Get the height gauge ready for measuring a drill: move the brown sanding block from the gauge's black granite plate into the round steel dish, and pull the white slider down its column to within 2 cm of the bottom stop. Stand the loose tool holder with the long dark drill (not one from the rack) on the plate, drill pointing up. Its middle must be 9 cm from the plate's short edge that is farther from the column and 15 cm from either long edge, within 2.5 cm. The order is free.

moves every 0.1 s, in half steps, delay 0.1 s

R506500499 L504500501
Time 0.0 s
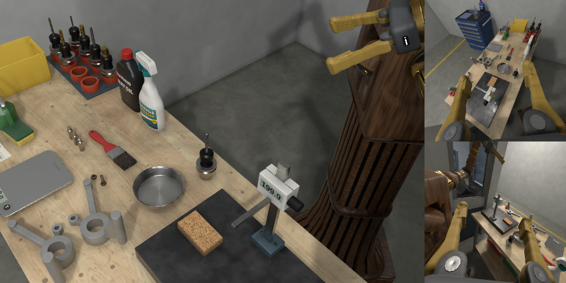C545 R558621522498507400400503503100e623603623 L549593399416550523522492597100e628629357

R504502501 L504502501
R504512501e469512485 L504512501e485502504
R504528501e469528485 L504528501e485520504
R504546501e469544485 L504546501e488536503
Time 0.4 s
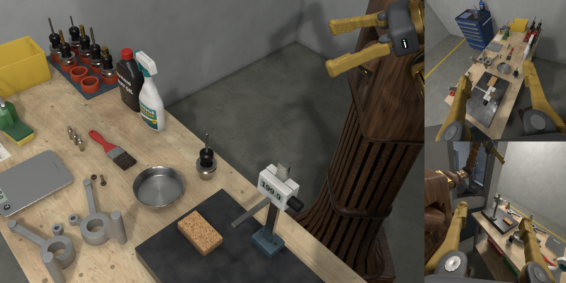C545 R558623521498507400400503503100e622605623 L549596399416550523522492597100e628631357

R503560502e466552486 L504558501e490546503
R503562502e466554486 L504560501e490550503
R504558501e468552487 L506556499e488546503
R504552501e469550485 L504552501e488542503
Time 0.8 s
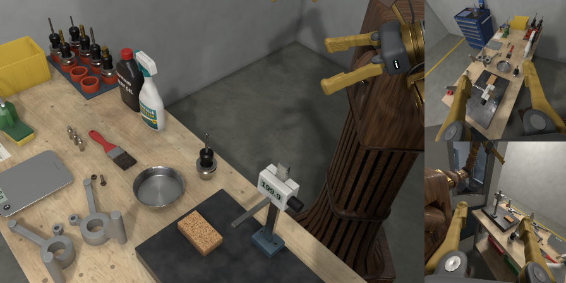C545 R558633522498507400400503503100e622614623 L549606399416550523522492597100e628641357

R504552501e469550485 L504552501e488542503
R504550501e472550485 L504550501e487540505
R504552501e472552485 L504550501e485542504
R504554501e470554486 L504554501e485544504
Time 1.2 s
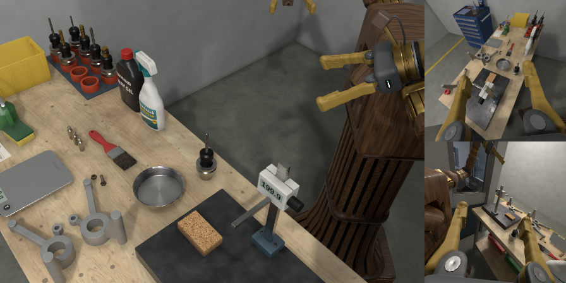C545 R558641522498507400400503503100e622621623 L549614399416550523522492597100e628648357

R504552501e470552486 L503552500e486542502
R504542501e473546486 L503542500e485536504
R504526501e474532484 L504526501e484520506
hold
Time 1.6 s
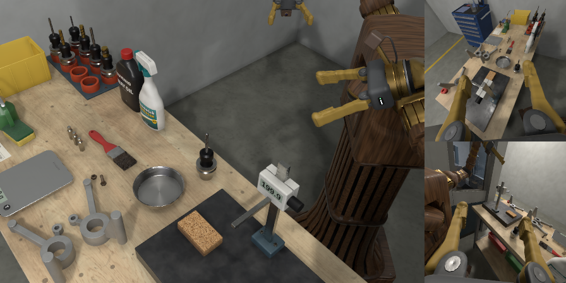C545 R558650522497507400400504503100e622632623 L549623399416550523522492597100e628658357

hold
hold
L503500500500498500500
L493508503500492500500
L480516508501484498500
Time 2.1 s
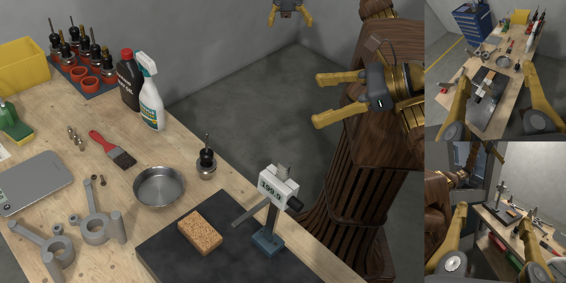C545 R558651521498507400400503503100e622633622 L549623399416550523521492597100e628659357

L461530514502474497500
L444540519502464494500
L437548523502458494500
L433552526502454494500
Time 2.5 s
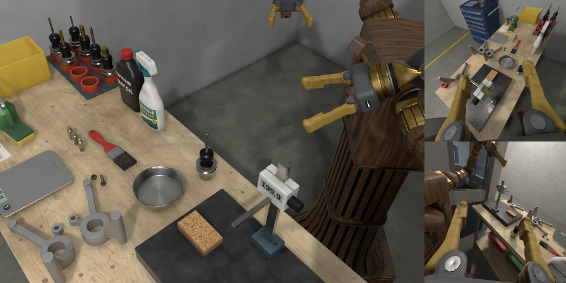C545 R558651521497507400400503503100e622633623 L541629402415552509505491599100e624655359

L430552526503452495500
L430554526503452495500
L430554526503452495500
L431554524502452494500
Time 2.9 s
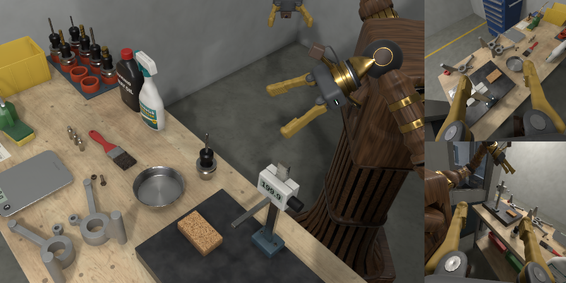C545 R558651521497507400400503503100e622633623 L530637405417555490481489598100e618649362

L433554526501452496500
L434554524502452494500e394454572
L435556522503452495500
L438558522503452495500
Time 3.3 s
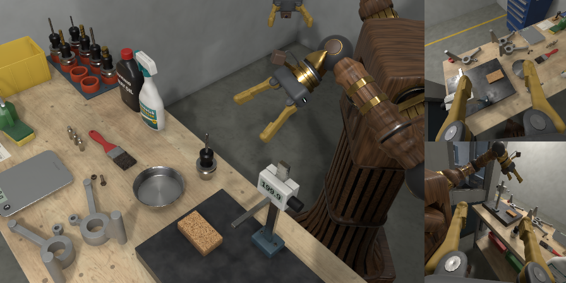C545 R558651522497507400400503503100e622633623 L516647410427558465451489586100e601639373

L440560519503452495500
L444562516502452494500
L449564513502452494500
L454566509502452494500
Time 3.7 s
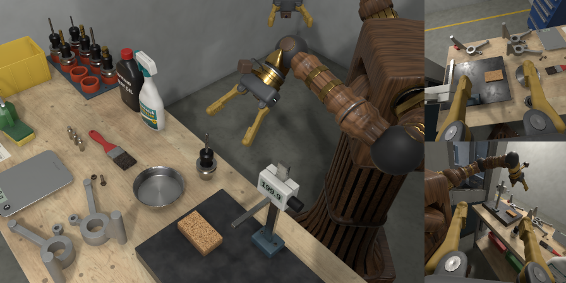C545 R558651522497507400400503503100e622633623 L505658413442562447428490569100e587635385

L458572504503454495500
L464576499503454495500e420518598
L471580492502454494500
L478582487502452494500
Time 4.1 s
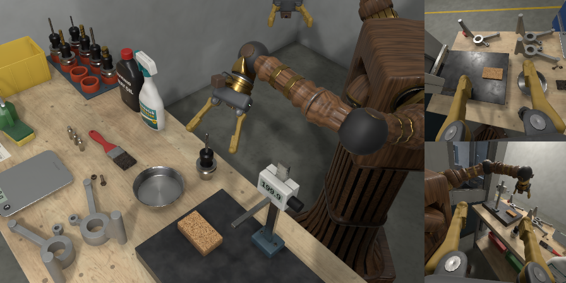C545 R558651521497507400400503503100e622633623 L497671414461565435411493546100e577637398

L489590477502452494500e436544587
L499598467503452495500e443550577
L510604455503452495500e449564562
L519610450503454495500
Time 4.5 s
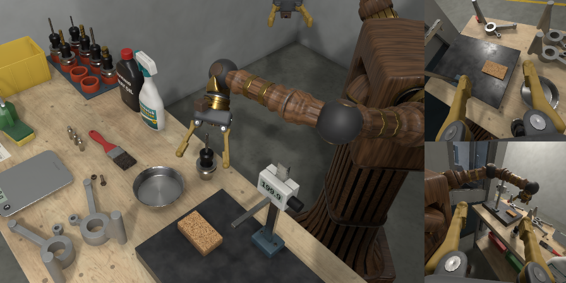C545 R558651522497507400400504503100e622633623 L495684410480566428403496522100e571641405

R504498501 L524612446502454494500
L524608446502456494500
L523588455502464497500
L519566467502474497500
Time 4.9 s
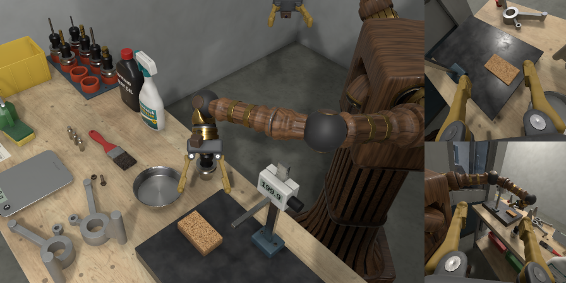C545 R558651521497507400400503503100e622633623 L497703402503568426400499495100e566651408

L517538480501484498500
hold
hold
hold
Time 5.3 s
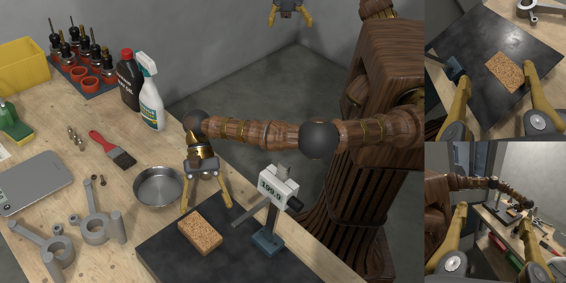C545 R558651522497507400400503503100e622633623 L498712397513568428402500482100e564657409

hold
hold
hold
hold
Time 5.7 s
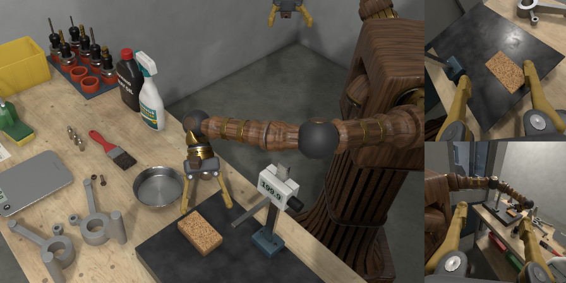C545 R558651522497507400400503503100e622633623 L498712397513568428402500482100e564657409

L510496500
hold
hold
hold
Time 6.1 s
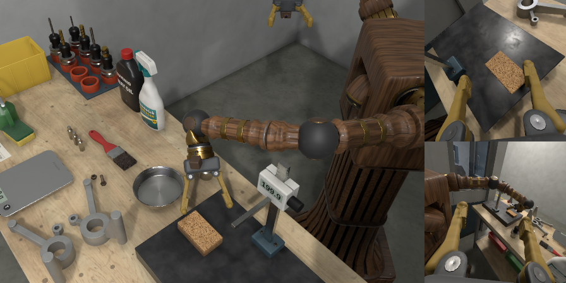C545 R558651522498507400400503503100e622633623 L498711397513568428402500483100e564657409

L507510487500496500500
L505524476502492501500
L506544465503490500500
L505556459503490500500
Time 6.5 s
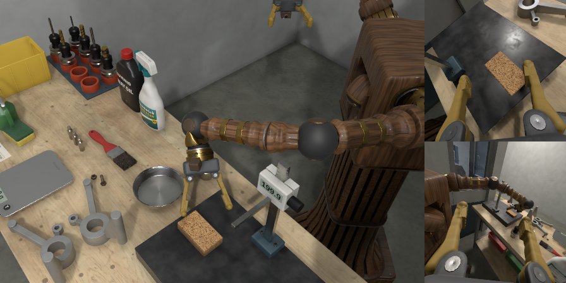C545 R558651522497507400400503503100e622633623 L498714395515569429402500480100e564660410

L509558460501492498500
L512552467500494500500
L516544474
L517534483
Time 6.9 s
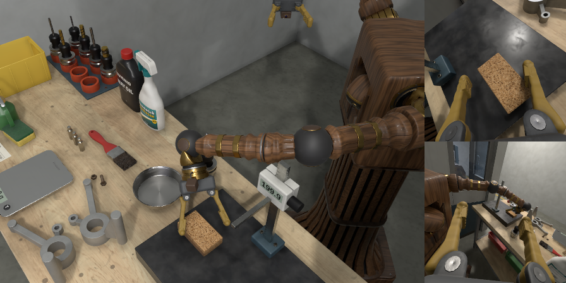C545 R558651522497507400400504503100e622633623 L497722389519569430403501475100e563665411

L516524492
L516514499500502500460
L515508503500502500460
L515504506501502498460
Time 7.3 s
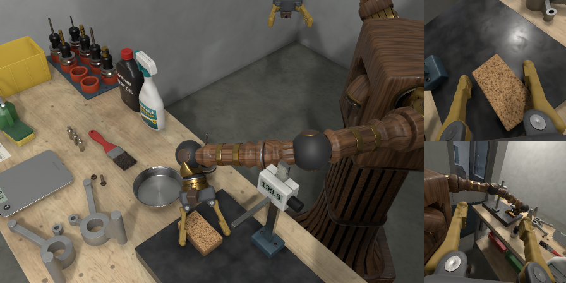C545 R558651522497507400400503503100e622633623 L497727386519569430404500474098e563668410

L515504506501504498490
L514504508501504498490
L514502508501504498490
L514500508501502498460
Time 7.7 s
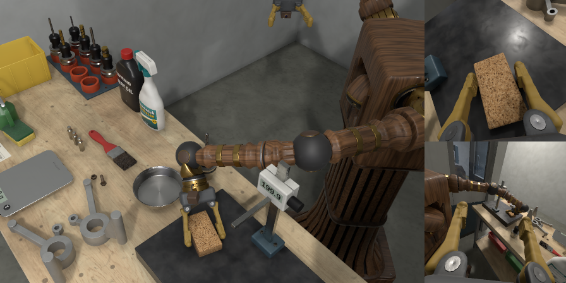C545 R558651522497507400400503503100e622633623 L497728385519569431404500473076e563668410

L514500508501504498460
L514500508500504497490
L514500508500504497490
L514500508500502500490
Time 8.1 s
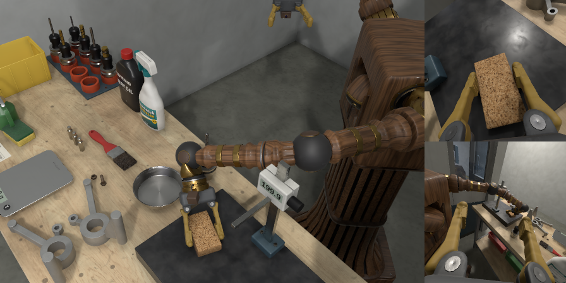C545 R558651522498507400400503503100e622633623 L497728385519569431404501474064e563668410

hold
hold
hold
L514500508500504497500
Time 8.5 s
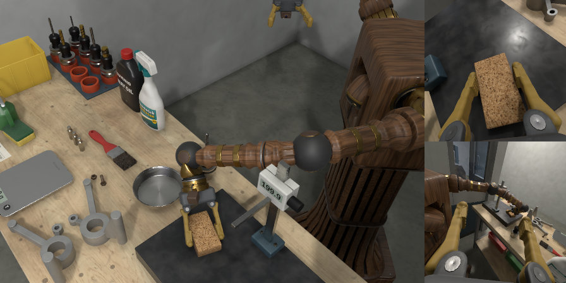C545 R558651522498507400400503503100e622633623 L497728385519569431404500473064e563668410

hold
L516490512
L519472518
L511458523501512498500
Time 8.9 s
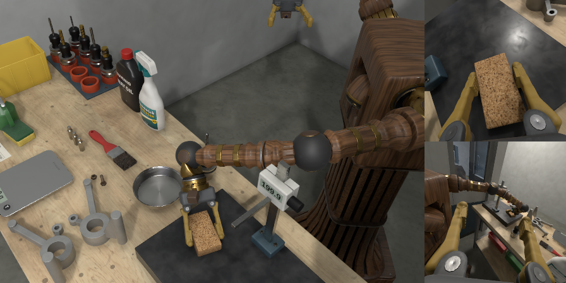C545 R558651522498507400400504503100e622633623 L498726386519569430404500473064e563667409

L494456525501524498500
L474466526501538498500
L460478521500544500500
L453488513500548500500
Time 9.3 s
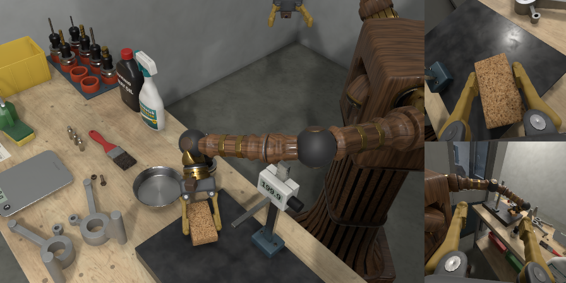C545 R558651522498507400400503503100e622633623 L493720390507569428400501491064e564662408

L451492510500548500500
L450494511500548500500
L451494517500548503500
L454496523500548503500
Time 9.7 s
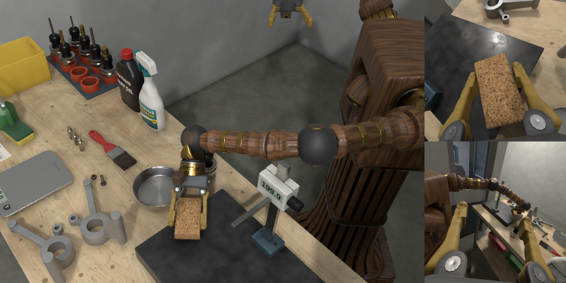C545 R558651522497507400400504503100e622633623 L483719392487569429402501518064e564660408

L456496527500548503500
L458496531500550500500
L457496536500550500500
L459496540500548500500
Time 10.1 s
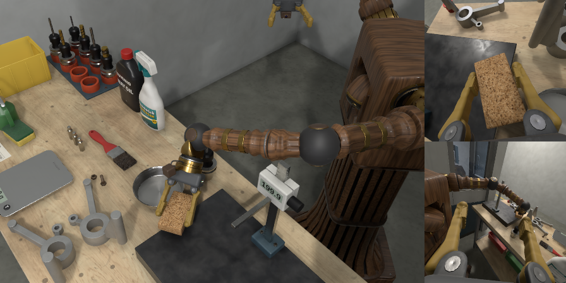C545 R558651522498507400400503503100e622633623 L475719397468569436411501545064e565659406

L460496543502548501500
L463496545502548501500
L466498547502548501500
L470498550500550500500
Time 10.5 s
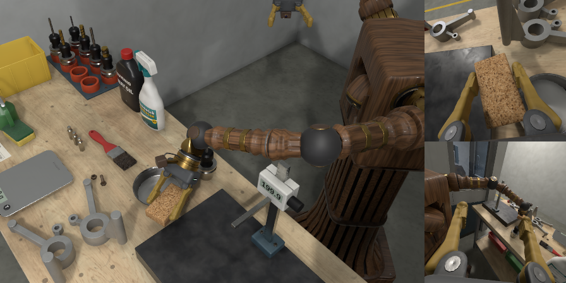C545 R558651522497507400400503503100e622633623 L467719405451570447427500568064e566659405

L471498551500550500500
L474496550500548500500
L478498551502548501500
L482498553502548501500
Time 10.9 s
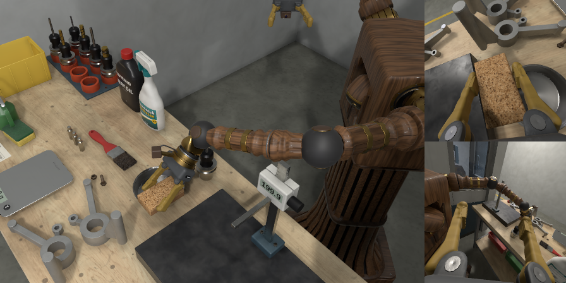C545 R558651522497507400400503503100e622633623 L461719413439570463449501586064e566659404

L484498553502548501500
L487498552500548500500
L493500551500548500500
L498500550500550500500
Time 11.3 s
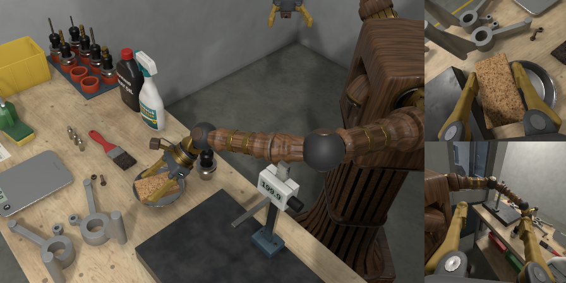C545 R558651522497507400400503503100e622633623 L458719421432570480472500596064e567659403

L501502550500550500500
L503504551500548500500
L504510552500546500500
L506520546502538501500
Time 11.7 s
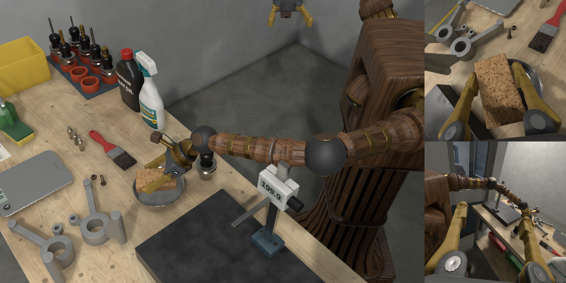C545 R558651522497507400400503503100e622633623 L456721431429570502503500600064e567662400

L509532536502526501500
L511532523
L511520513
hold
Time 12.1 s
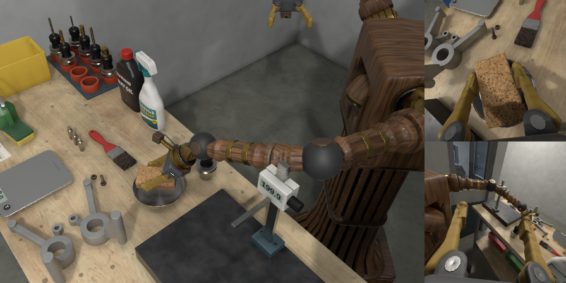C545 R558651522497507400400504503100e622633623 L456726436429570511515499599064e567665401

hold
hold
L512508501
L514520500
L514530500
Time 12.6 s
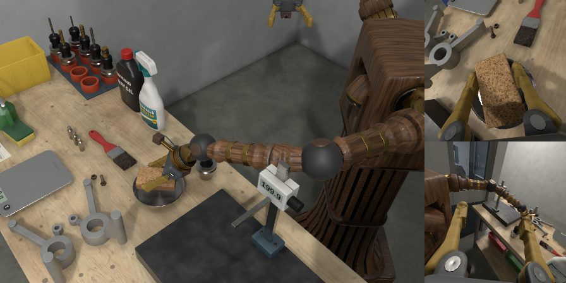C545 R558651522498507400400503503100e622633623 L456727436429570511515499599064e566666401

L516534499
L516534499
L514530500
L514518500
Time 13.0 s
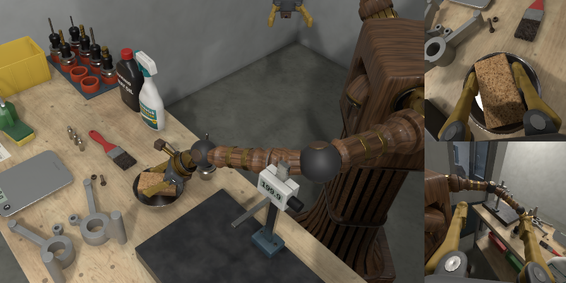C545 R558651522497507400400504503100e622633623 L457733435429570511515499599064e566669402

hold
hold
hold
L514498500497502500516
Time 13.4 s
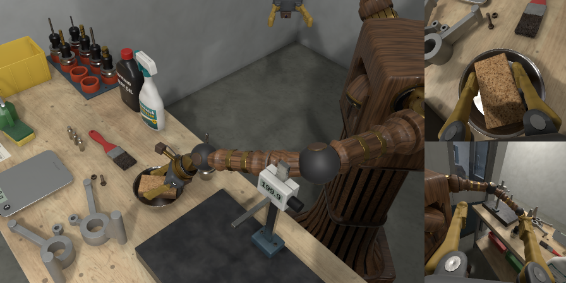C545 R558651522497507400400503503100e622633623 L457735435429570511515499599064e566670402

hold
L513496499499500502500
hold
hold
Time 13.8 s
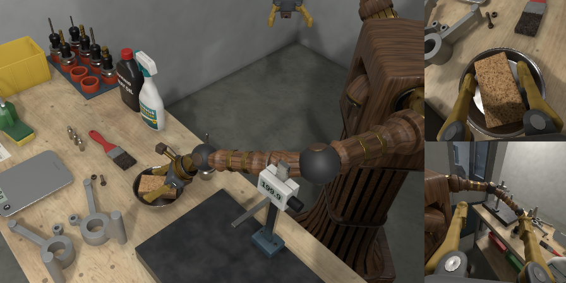C545 R558651522498507400400503503100e622633623 L457735435429570511515500599080e566670401

L510496503500500500500
hold
hold
L513496502
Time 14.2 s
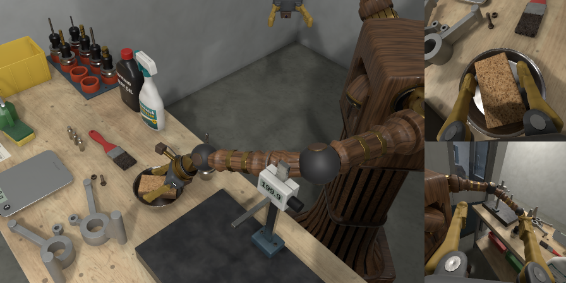C545 R558651522498507400400503503100e622633623 L457735435429570511515500599080e566670402

hold
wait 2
L517482507
L523462512500498500500
L540436514499496502500
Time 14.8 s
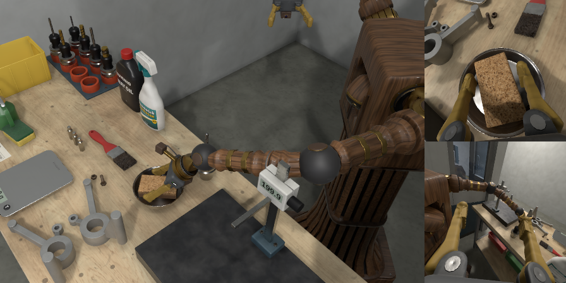C545 R558651522498507400400504503100e622633623 L458734436429570511515500599080e567668401

L556418511499496502500e510470483
L581418497499494504500
L600428478500490507500
L614446461500488507500
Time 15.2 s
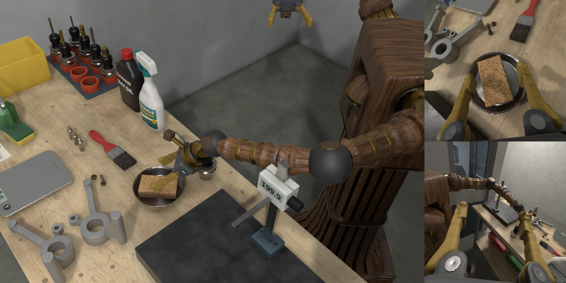C545 R558651522498507400400503503100e622633623 L464723437428569510513500599080e571662394

L620458453500486510500
L624466454500484510500
L626470462500484510500
L626474489500484510500
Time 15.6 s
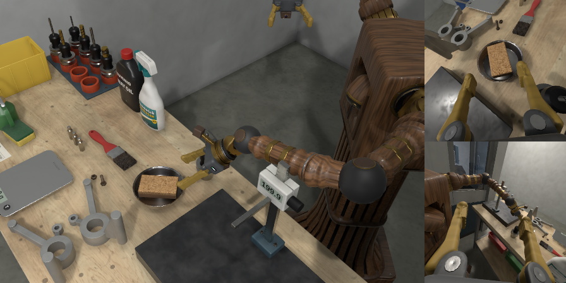C545 R558651522498507400400503503100e622633623 L486714429423564503504500600080e588659375

L620478522500482510500
L599488564500484507500
L575496595498486506500
L553502612499488504500
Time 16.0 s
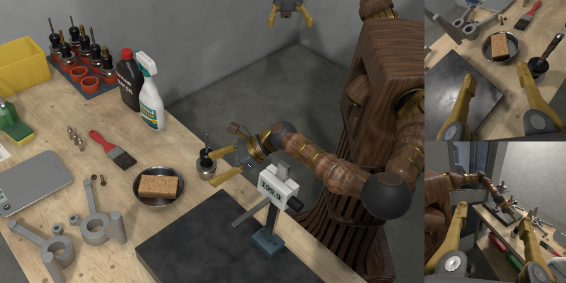C545 R558651521498507400400503503100e622633623 L503710432420559497496500600080e592659372

L541506615499490504500e401502597
L531506598500492503500
L524504573500494503500
L514502542
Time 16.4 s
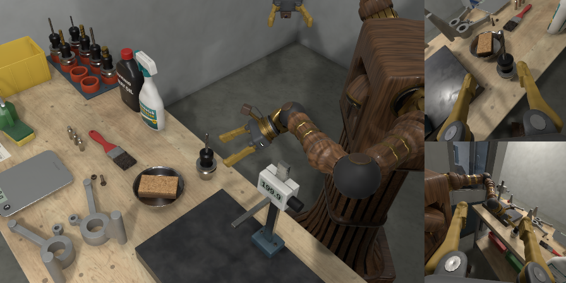C545 R558651522497507400400504503100e622633623 L510711450418557492490500599080e579658384

hold
L505500506
hold
hold
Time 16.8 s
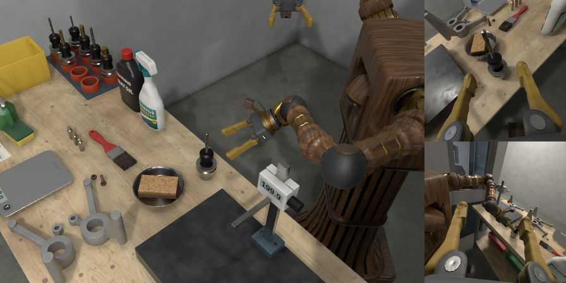C545 R558651522497507400400503503100e622633623 L512712455418557490488500599080e574658390

hold
L490508497
L476518495
L460528494
L451536492
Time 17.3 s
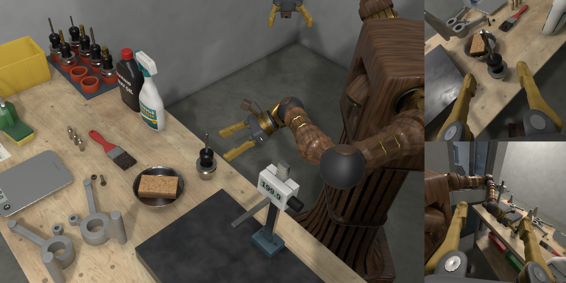C545 R558651522497507400400503503100e622633623 L508714455418557490488500599080e574659390

L445540490
L447540489
L454534492500500500500
L466526493
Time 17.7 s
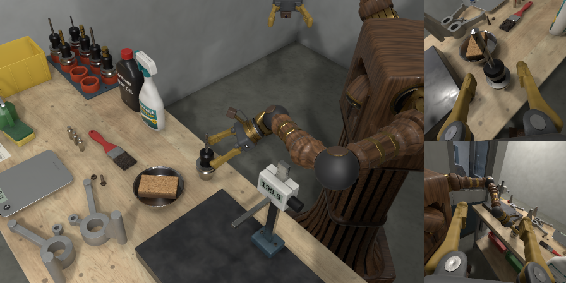C545 R558651522497507400400504503100e622633623 L498721453418557490488500599080e572663392

L481516496
L491508499500500500460
L498502499500500500460
L500500500500500500460
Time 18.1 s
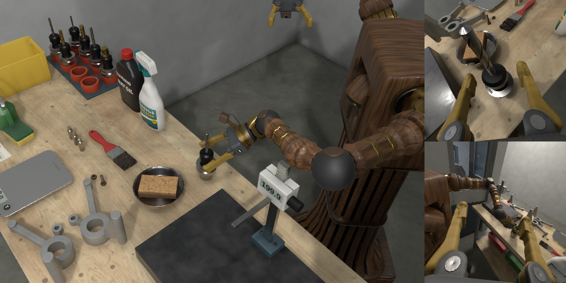C545 R558651522497507400400503503100e622633623 L495723453418557490488500599070e571664393

L503500500500500500460
L503500500500500500460
L503498500500500500460
hold
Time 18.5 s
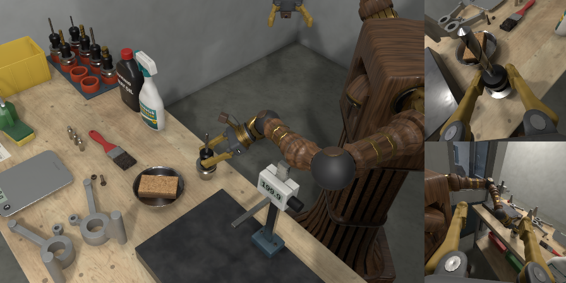C545 R558651522497507400400503503100e622633623 L495723453418557490488500599039e571664393

hold
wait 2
L503482500
L504464498
L503432495499498502500
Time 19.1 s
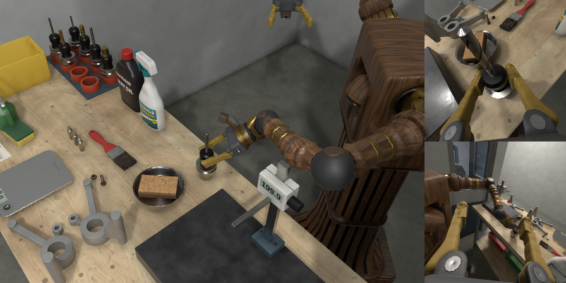C545 R557651521498507400400504503100e622633623 L495722453419558490488500599039e571663393

L506408492500494503500
L507406476500482503500
L505422455500468503500
L504446439499458502500
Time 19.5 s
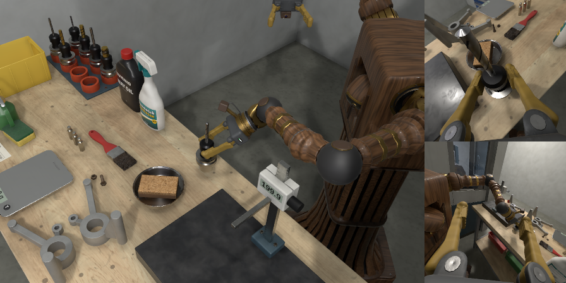C545 R558651522498507400400504503100e622633623 L495709449420557483480500598039e573656392

L504466432499454502500
L504480432499452502500
L506488433500452503500
L506490433500452503500
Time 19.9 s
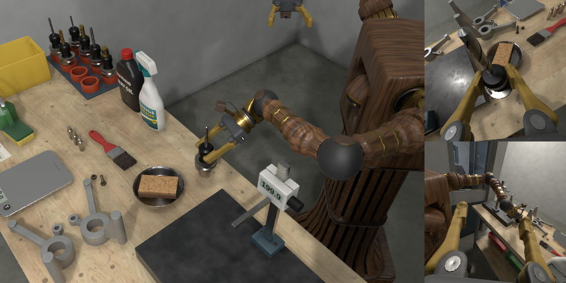C545 R558651521497507400400504503100e622633623 L494705438427557462454500589039e573655393

L507492431500452500500
L507490431500452500500
L509490433500452500500
L508490434499452502500
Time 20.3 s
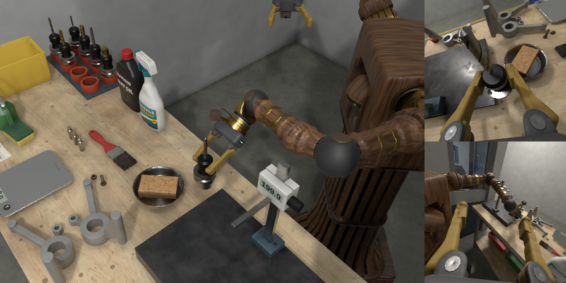C545 R558651521497507400400504503100e622633623 L495705426440557443431500573039e571655395

L508490434499452502500
L509490435500452500500
L509490435500454500500
L509490435500454500500
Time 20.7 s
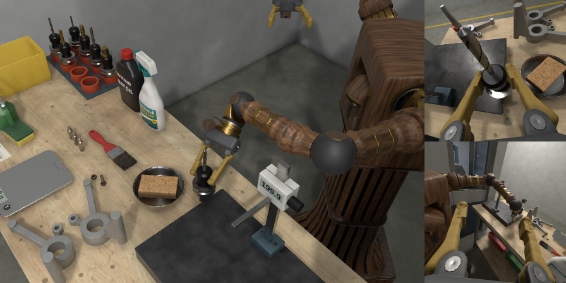C545 R558651521497507400400504503100e622633623 L495704415458557429414500551039e570656397

L509492435499454502500
L509492435499454502500
L511492437499454502500
L511490437500452500500e472514556
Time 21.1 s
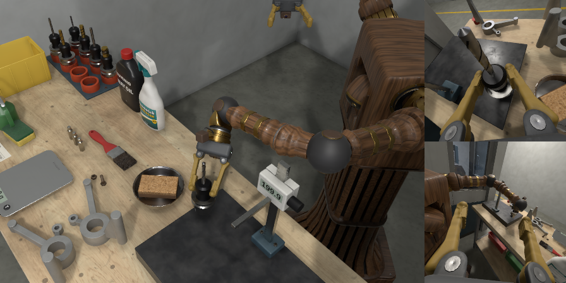C545 R558651521497507400400504503100e622633623 L495704405476556421404500529039e569657399

L513490438500454500500
L513492438499458502500
L513496440499464502500
L511504447499476502500
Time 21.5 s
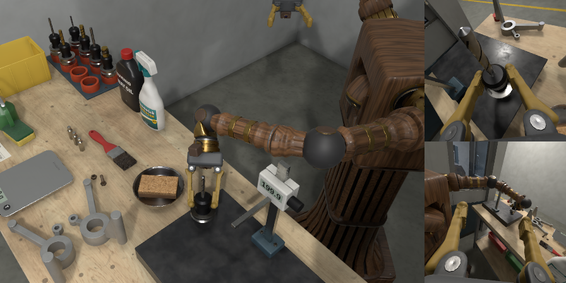C545 R558651521497507400400504503100e622633623 L496704392500556417400500500039e566658403

L510508455
L507504473
hold
hold
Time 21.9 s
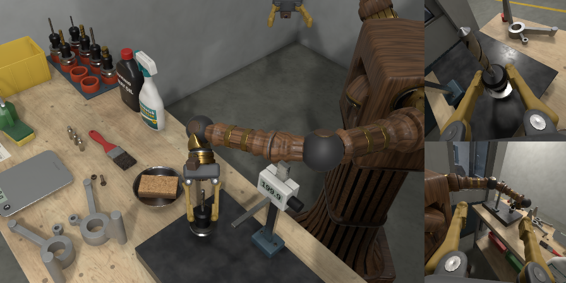C545 R558651521497507400400504503100e622633623 L496706386504556417400500495039e566660403

L509494501
hold
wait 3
L509492504
hold
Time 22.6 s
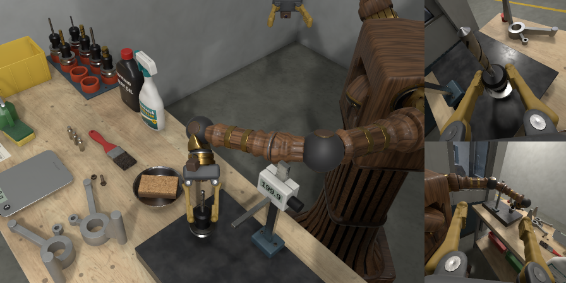C545 R558651521498507400400504503100e622633623 L496706386504556417400500495039e567660403

hold
hold
L509504501
L509516501503500500500
L509524501504500501500
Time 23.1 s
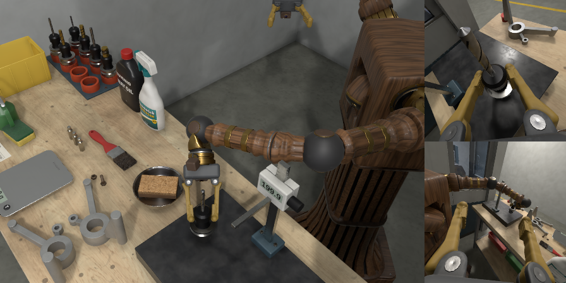C545 R558651521498507400400504503100e622633623 L496706386504556417400500495039e567660403

L509524501504500501500
L508514503
hold
hold
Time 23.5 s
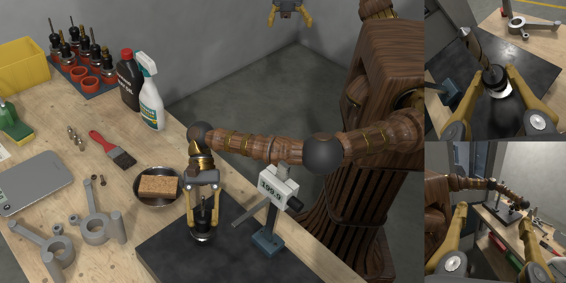C545 R558651521498507400400504503100e622633623 L496711386504558419400500495039e566662402

hold
L509500501503500500540
L508500503503500500540
L509500501503500500538
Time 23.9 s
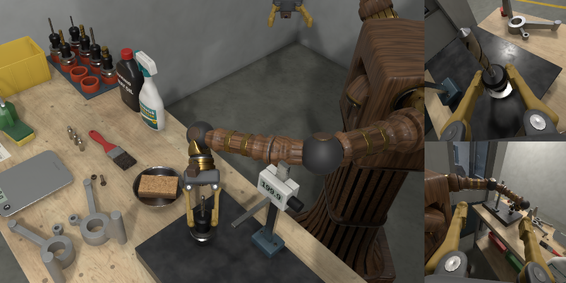C545 R558651522498507400400503503100e622633623 L496711387504559419400500495049e566662402

L508498503500500500500
L508490513
L506478529
L505458555
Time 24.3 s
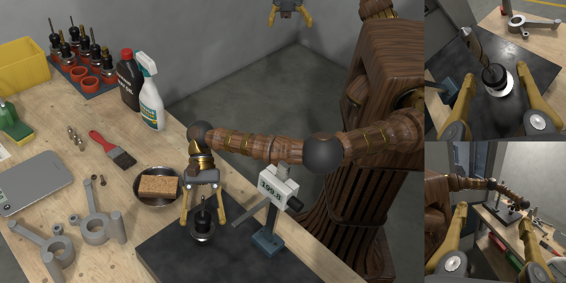C545 R558651521497507400400503503100e622633623 L496710387504559419400500495080e566662403

L506442573500498500500
L515422579500488500500e470472601
L529410573501478498500e471456612
L542400555500466500500e479450615
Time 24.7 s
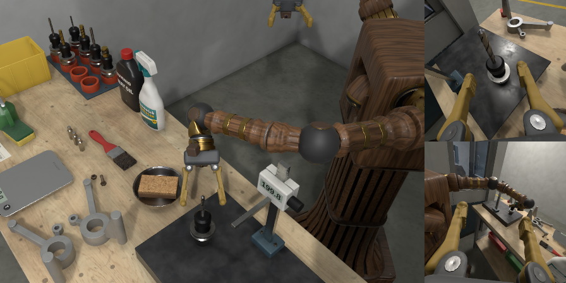C545 R558651522498507400400503503100e622633623 L496702398505559419400500494080e564657409

L553398540498460499500e487456611
L563402523500458497500e491456609
L570406513500458497500e498454609
L579406500498458499500e504454601
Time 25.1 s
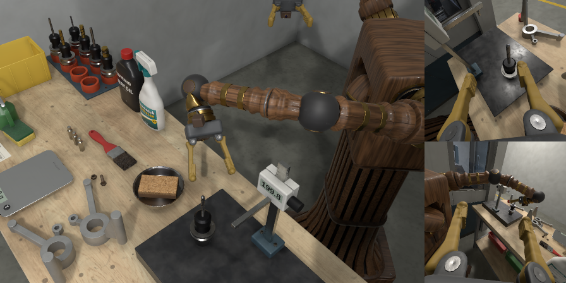C545 R558651521498507400400503503100e622633623 L504684405526558423405501469080e566640424

L584406489498456499500e506466595
L590412478500458497500e503480581
L587422471500460497500e497498569
L575438475500468497500e489518553
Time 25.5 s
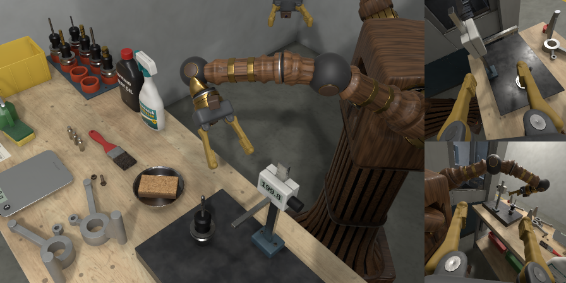C545 R558651522498507400400503503100e622633623 L514669403542558430415500448080e570628433

L561456480500476497500e478534541
L541478487501486496500
hold
hold
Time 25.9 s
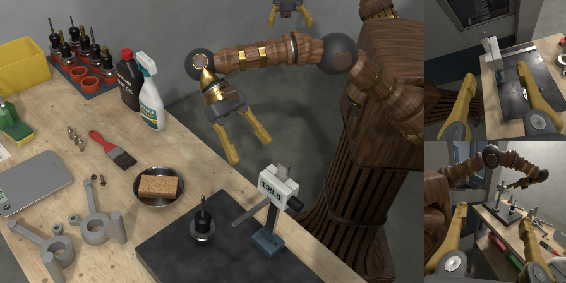C545 R558651522498507400400503503100e622633623 L523660400552558438424500435080e574623442

hold
hold
hold
L513502499
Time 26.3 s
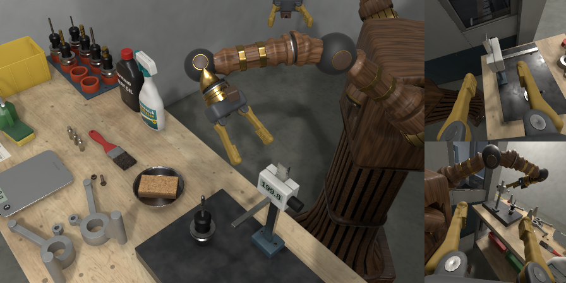C545 R558651522498507400400503503100e622633623 L523660399554558439424501434080e574624442

hold
L513504499
hold
hold
L511502498
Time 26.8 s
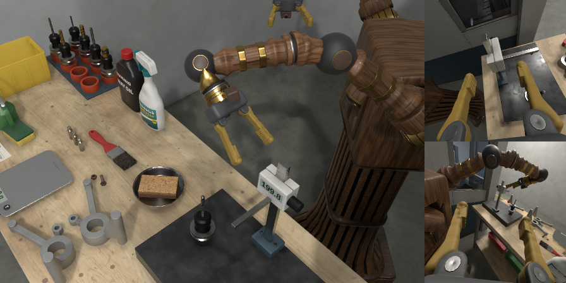C545 R558651522497507400400503503100e622633623 L523660399554558439425501434080e574624442

hold
hold
L517508490
L524516483499500502500
L533524472
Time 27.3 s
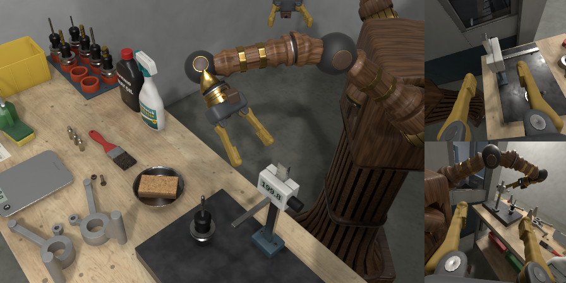C545 R558651522498507400400504503100e622633623 L524661399554558439425501434080e574623442

L536530467
L538532464
L537532462497502500500
L532528469
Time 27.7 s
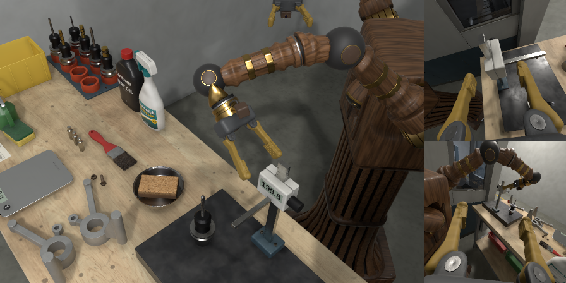C545 R558651522498507400400503503100e622633623 L529666393554558438425500434080e577619441

L526522477
L518514486
L511506491500500500460
L509502494500500500460
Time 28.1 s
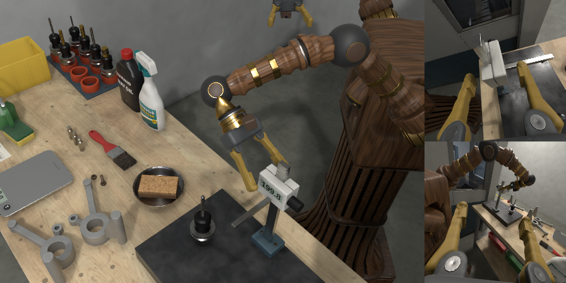C545 R558651522498507400400504503100e622633623 L532670389553557437424500435076e579617440

L510500497500500500460
L508500499500500500460
L507498500500500500460
hold
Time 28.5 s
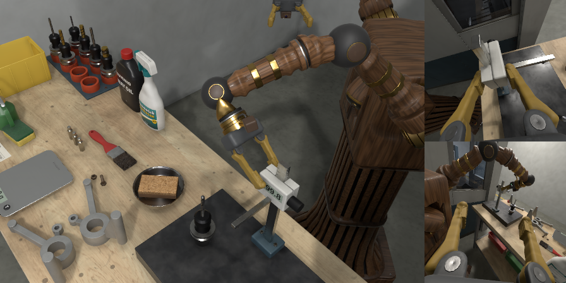C545 R558651522498507400400504503100e622633623 L532670389553557438424500435039e579617440

hold
L507518500
L507540500502498501500
L507570500
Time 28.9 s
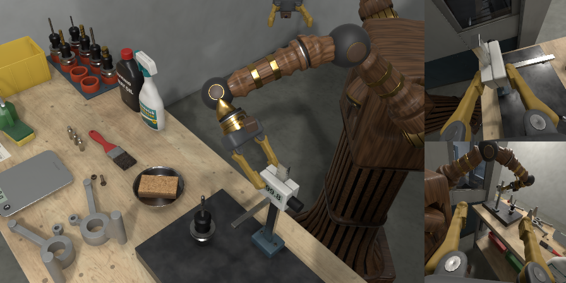C545 R558651522498507400400503503100e622633623 L532671389553557438424500435039e579617440

L507592500e450564481
L507606500e446572479
L507612500e445578470
L506616502e444584468
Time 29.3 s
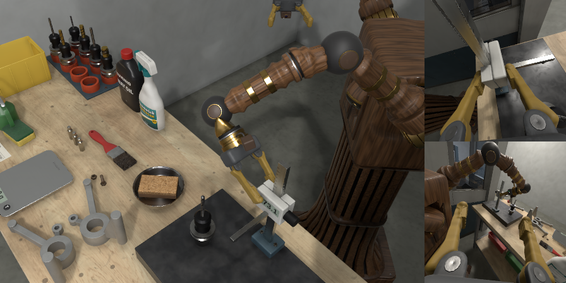C545 R558651522497507400400504503100e622633623 L532688389553557437424499435039e574622438

L504614501e445588470
L504608501
L504598501
L504582501
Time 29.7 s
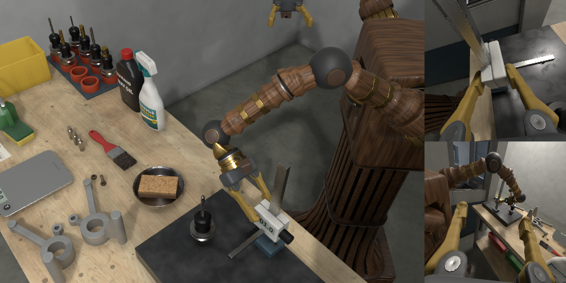C545 R558651522497507400400503503100e622633623 L532705389553557437424499435039e569630435

L504564501
L504552501
L504544501
L504532501
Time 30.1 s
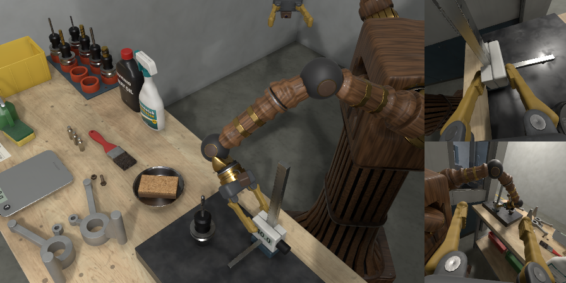C545 R558651522497507400400503503100e622633623 L532715389553557437424499435039e566636434

hold
hold
hold
hold
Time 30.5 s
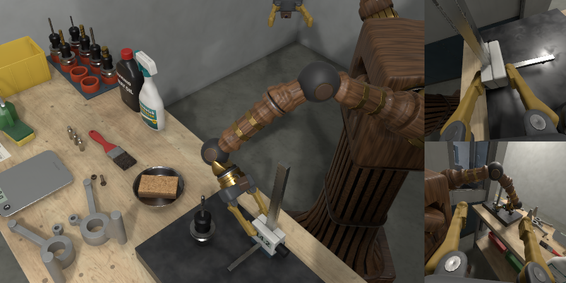C545 R558651522497507400400503503100e622633623 L532717389553557437424499435039e565637434

L505502503503498500536
hold
hold
L503498502
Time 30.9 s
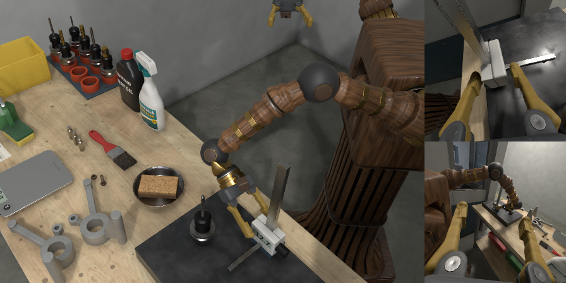C545 R558651522497507400400504503100e622633623 L532717389554557438425500434066e565637434

L496488512
L487476525
L478458548
L477444567
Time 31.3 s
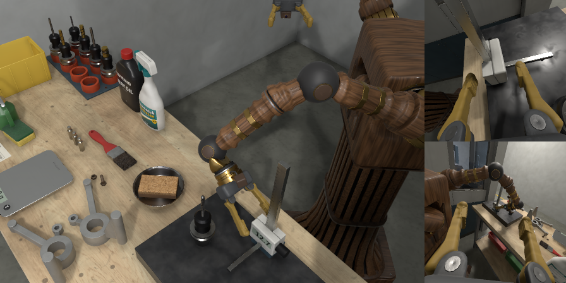C545 R558651521497507400400503503100e622633623 L530715391554558439425500434075e565637435

L488436582
L504438587
L515448575
L516462556
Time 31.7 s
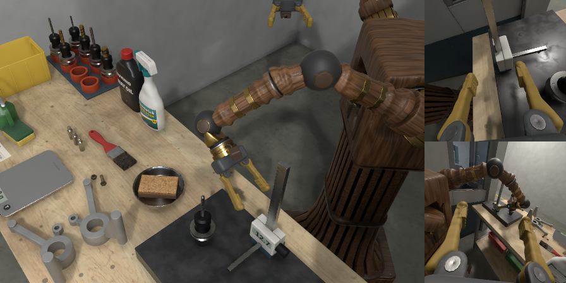C545 R558651522498507400400503503100e622633623 L528704406554558438425500434075e568632443

L512478531
L510488514501500498500
hold
hold
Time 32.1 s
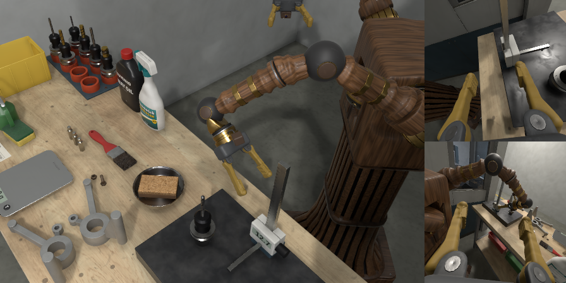C545 R558651522498507400400504503100e622633623 L529702411554558439425501434075e570630445

hold
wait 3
L503498500
hold
hold
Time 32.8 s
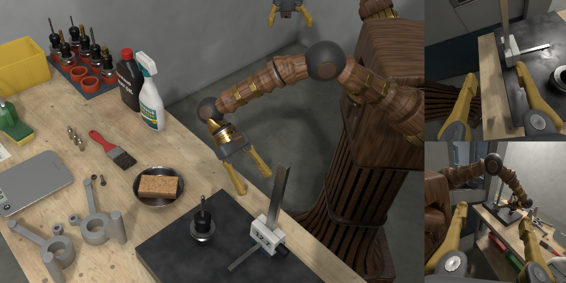C545 R558651522498507400400503503100e622633623 L529702411554558439425501434075e569630445

hold
hold
hold
hold
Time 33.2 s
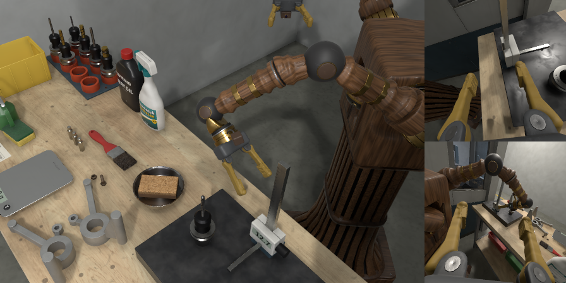C545 R558651522497507400400503503100e622633623 L529702411554558439425501434075e569630445

hold
hold
hold
hold
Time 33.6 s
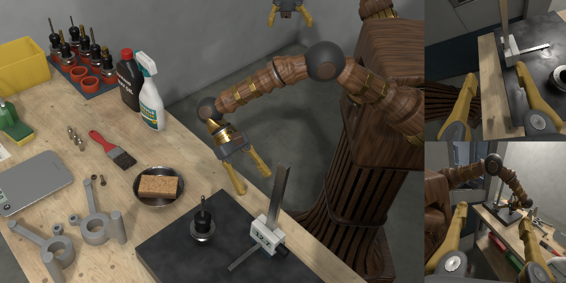C545 R558651522497507400400503503100e622633623 L529702411554558439425501434075e569630445

done
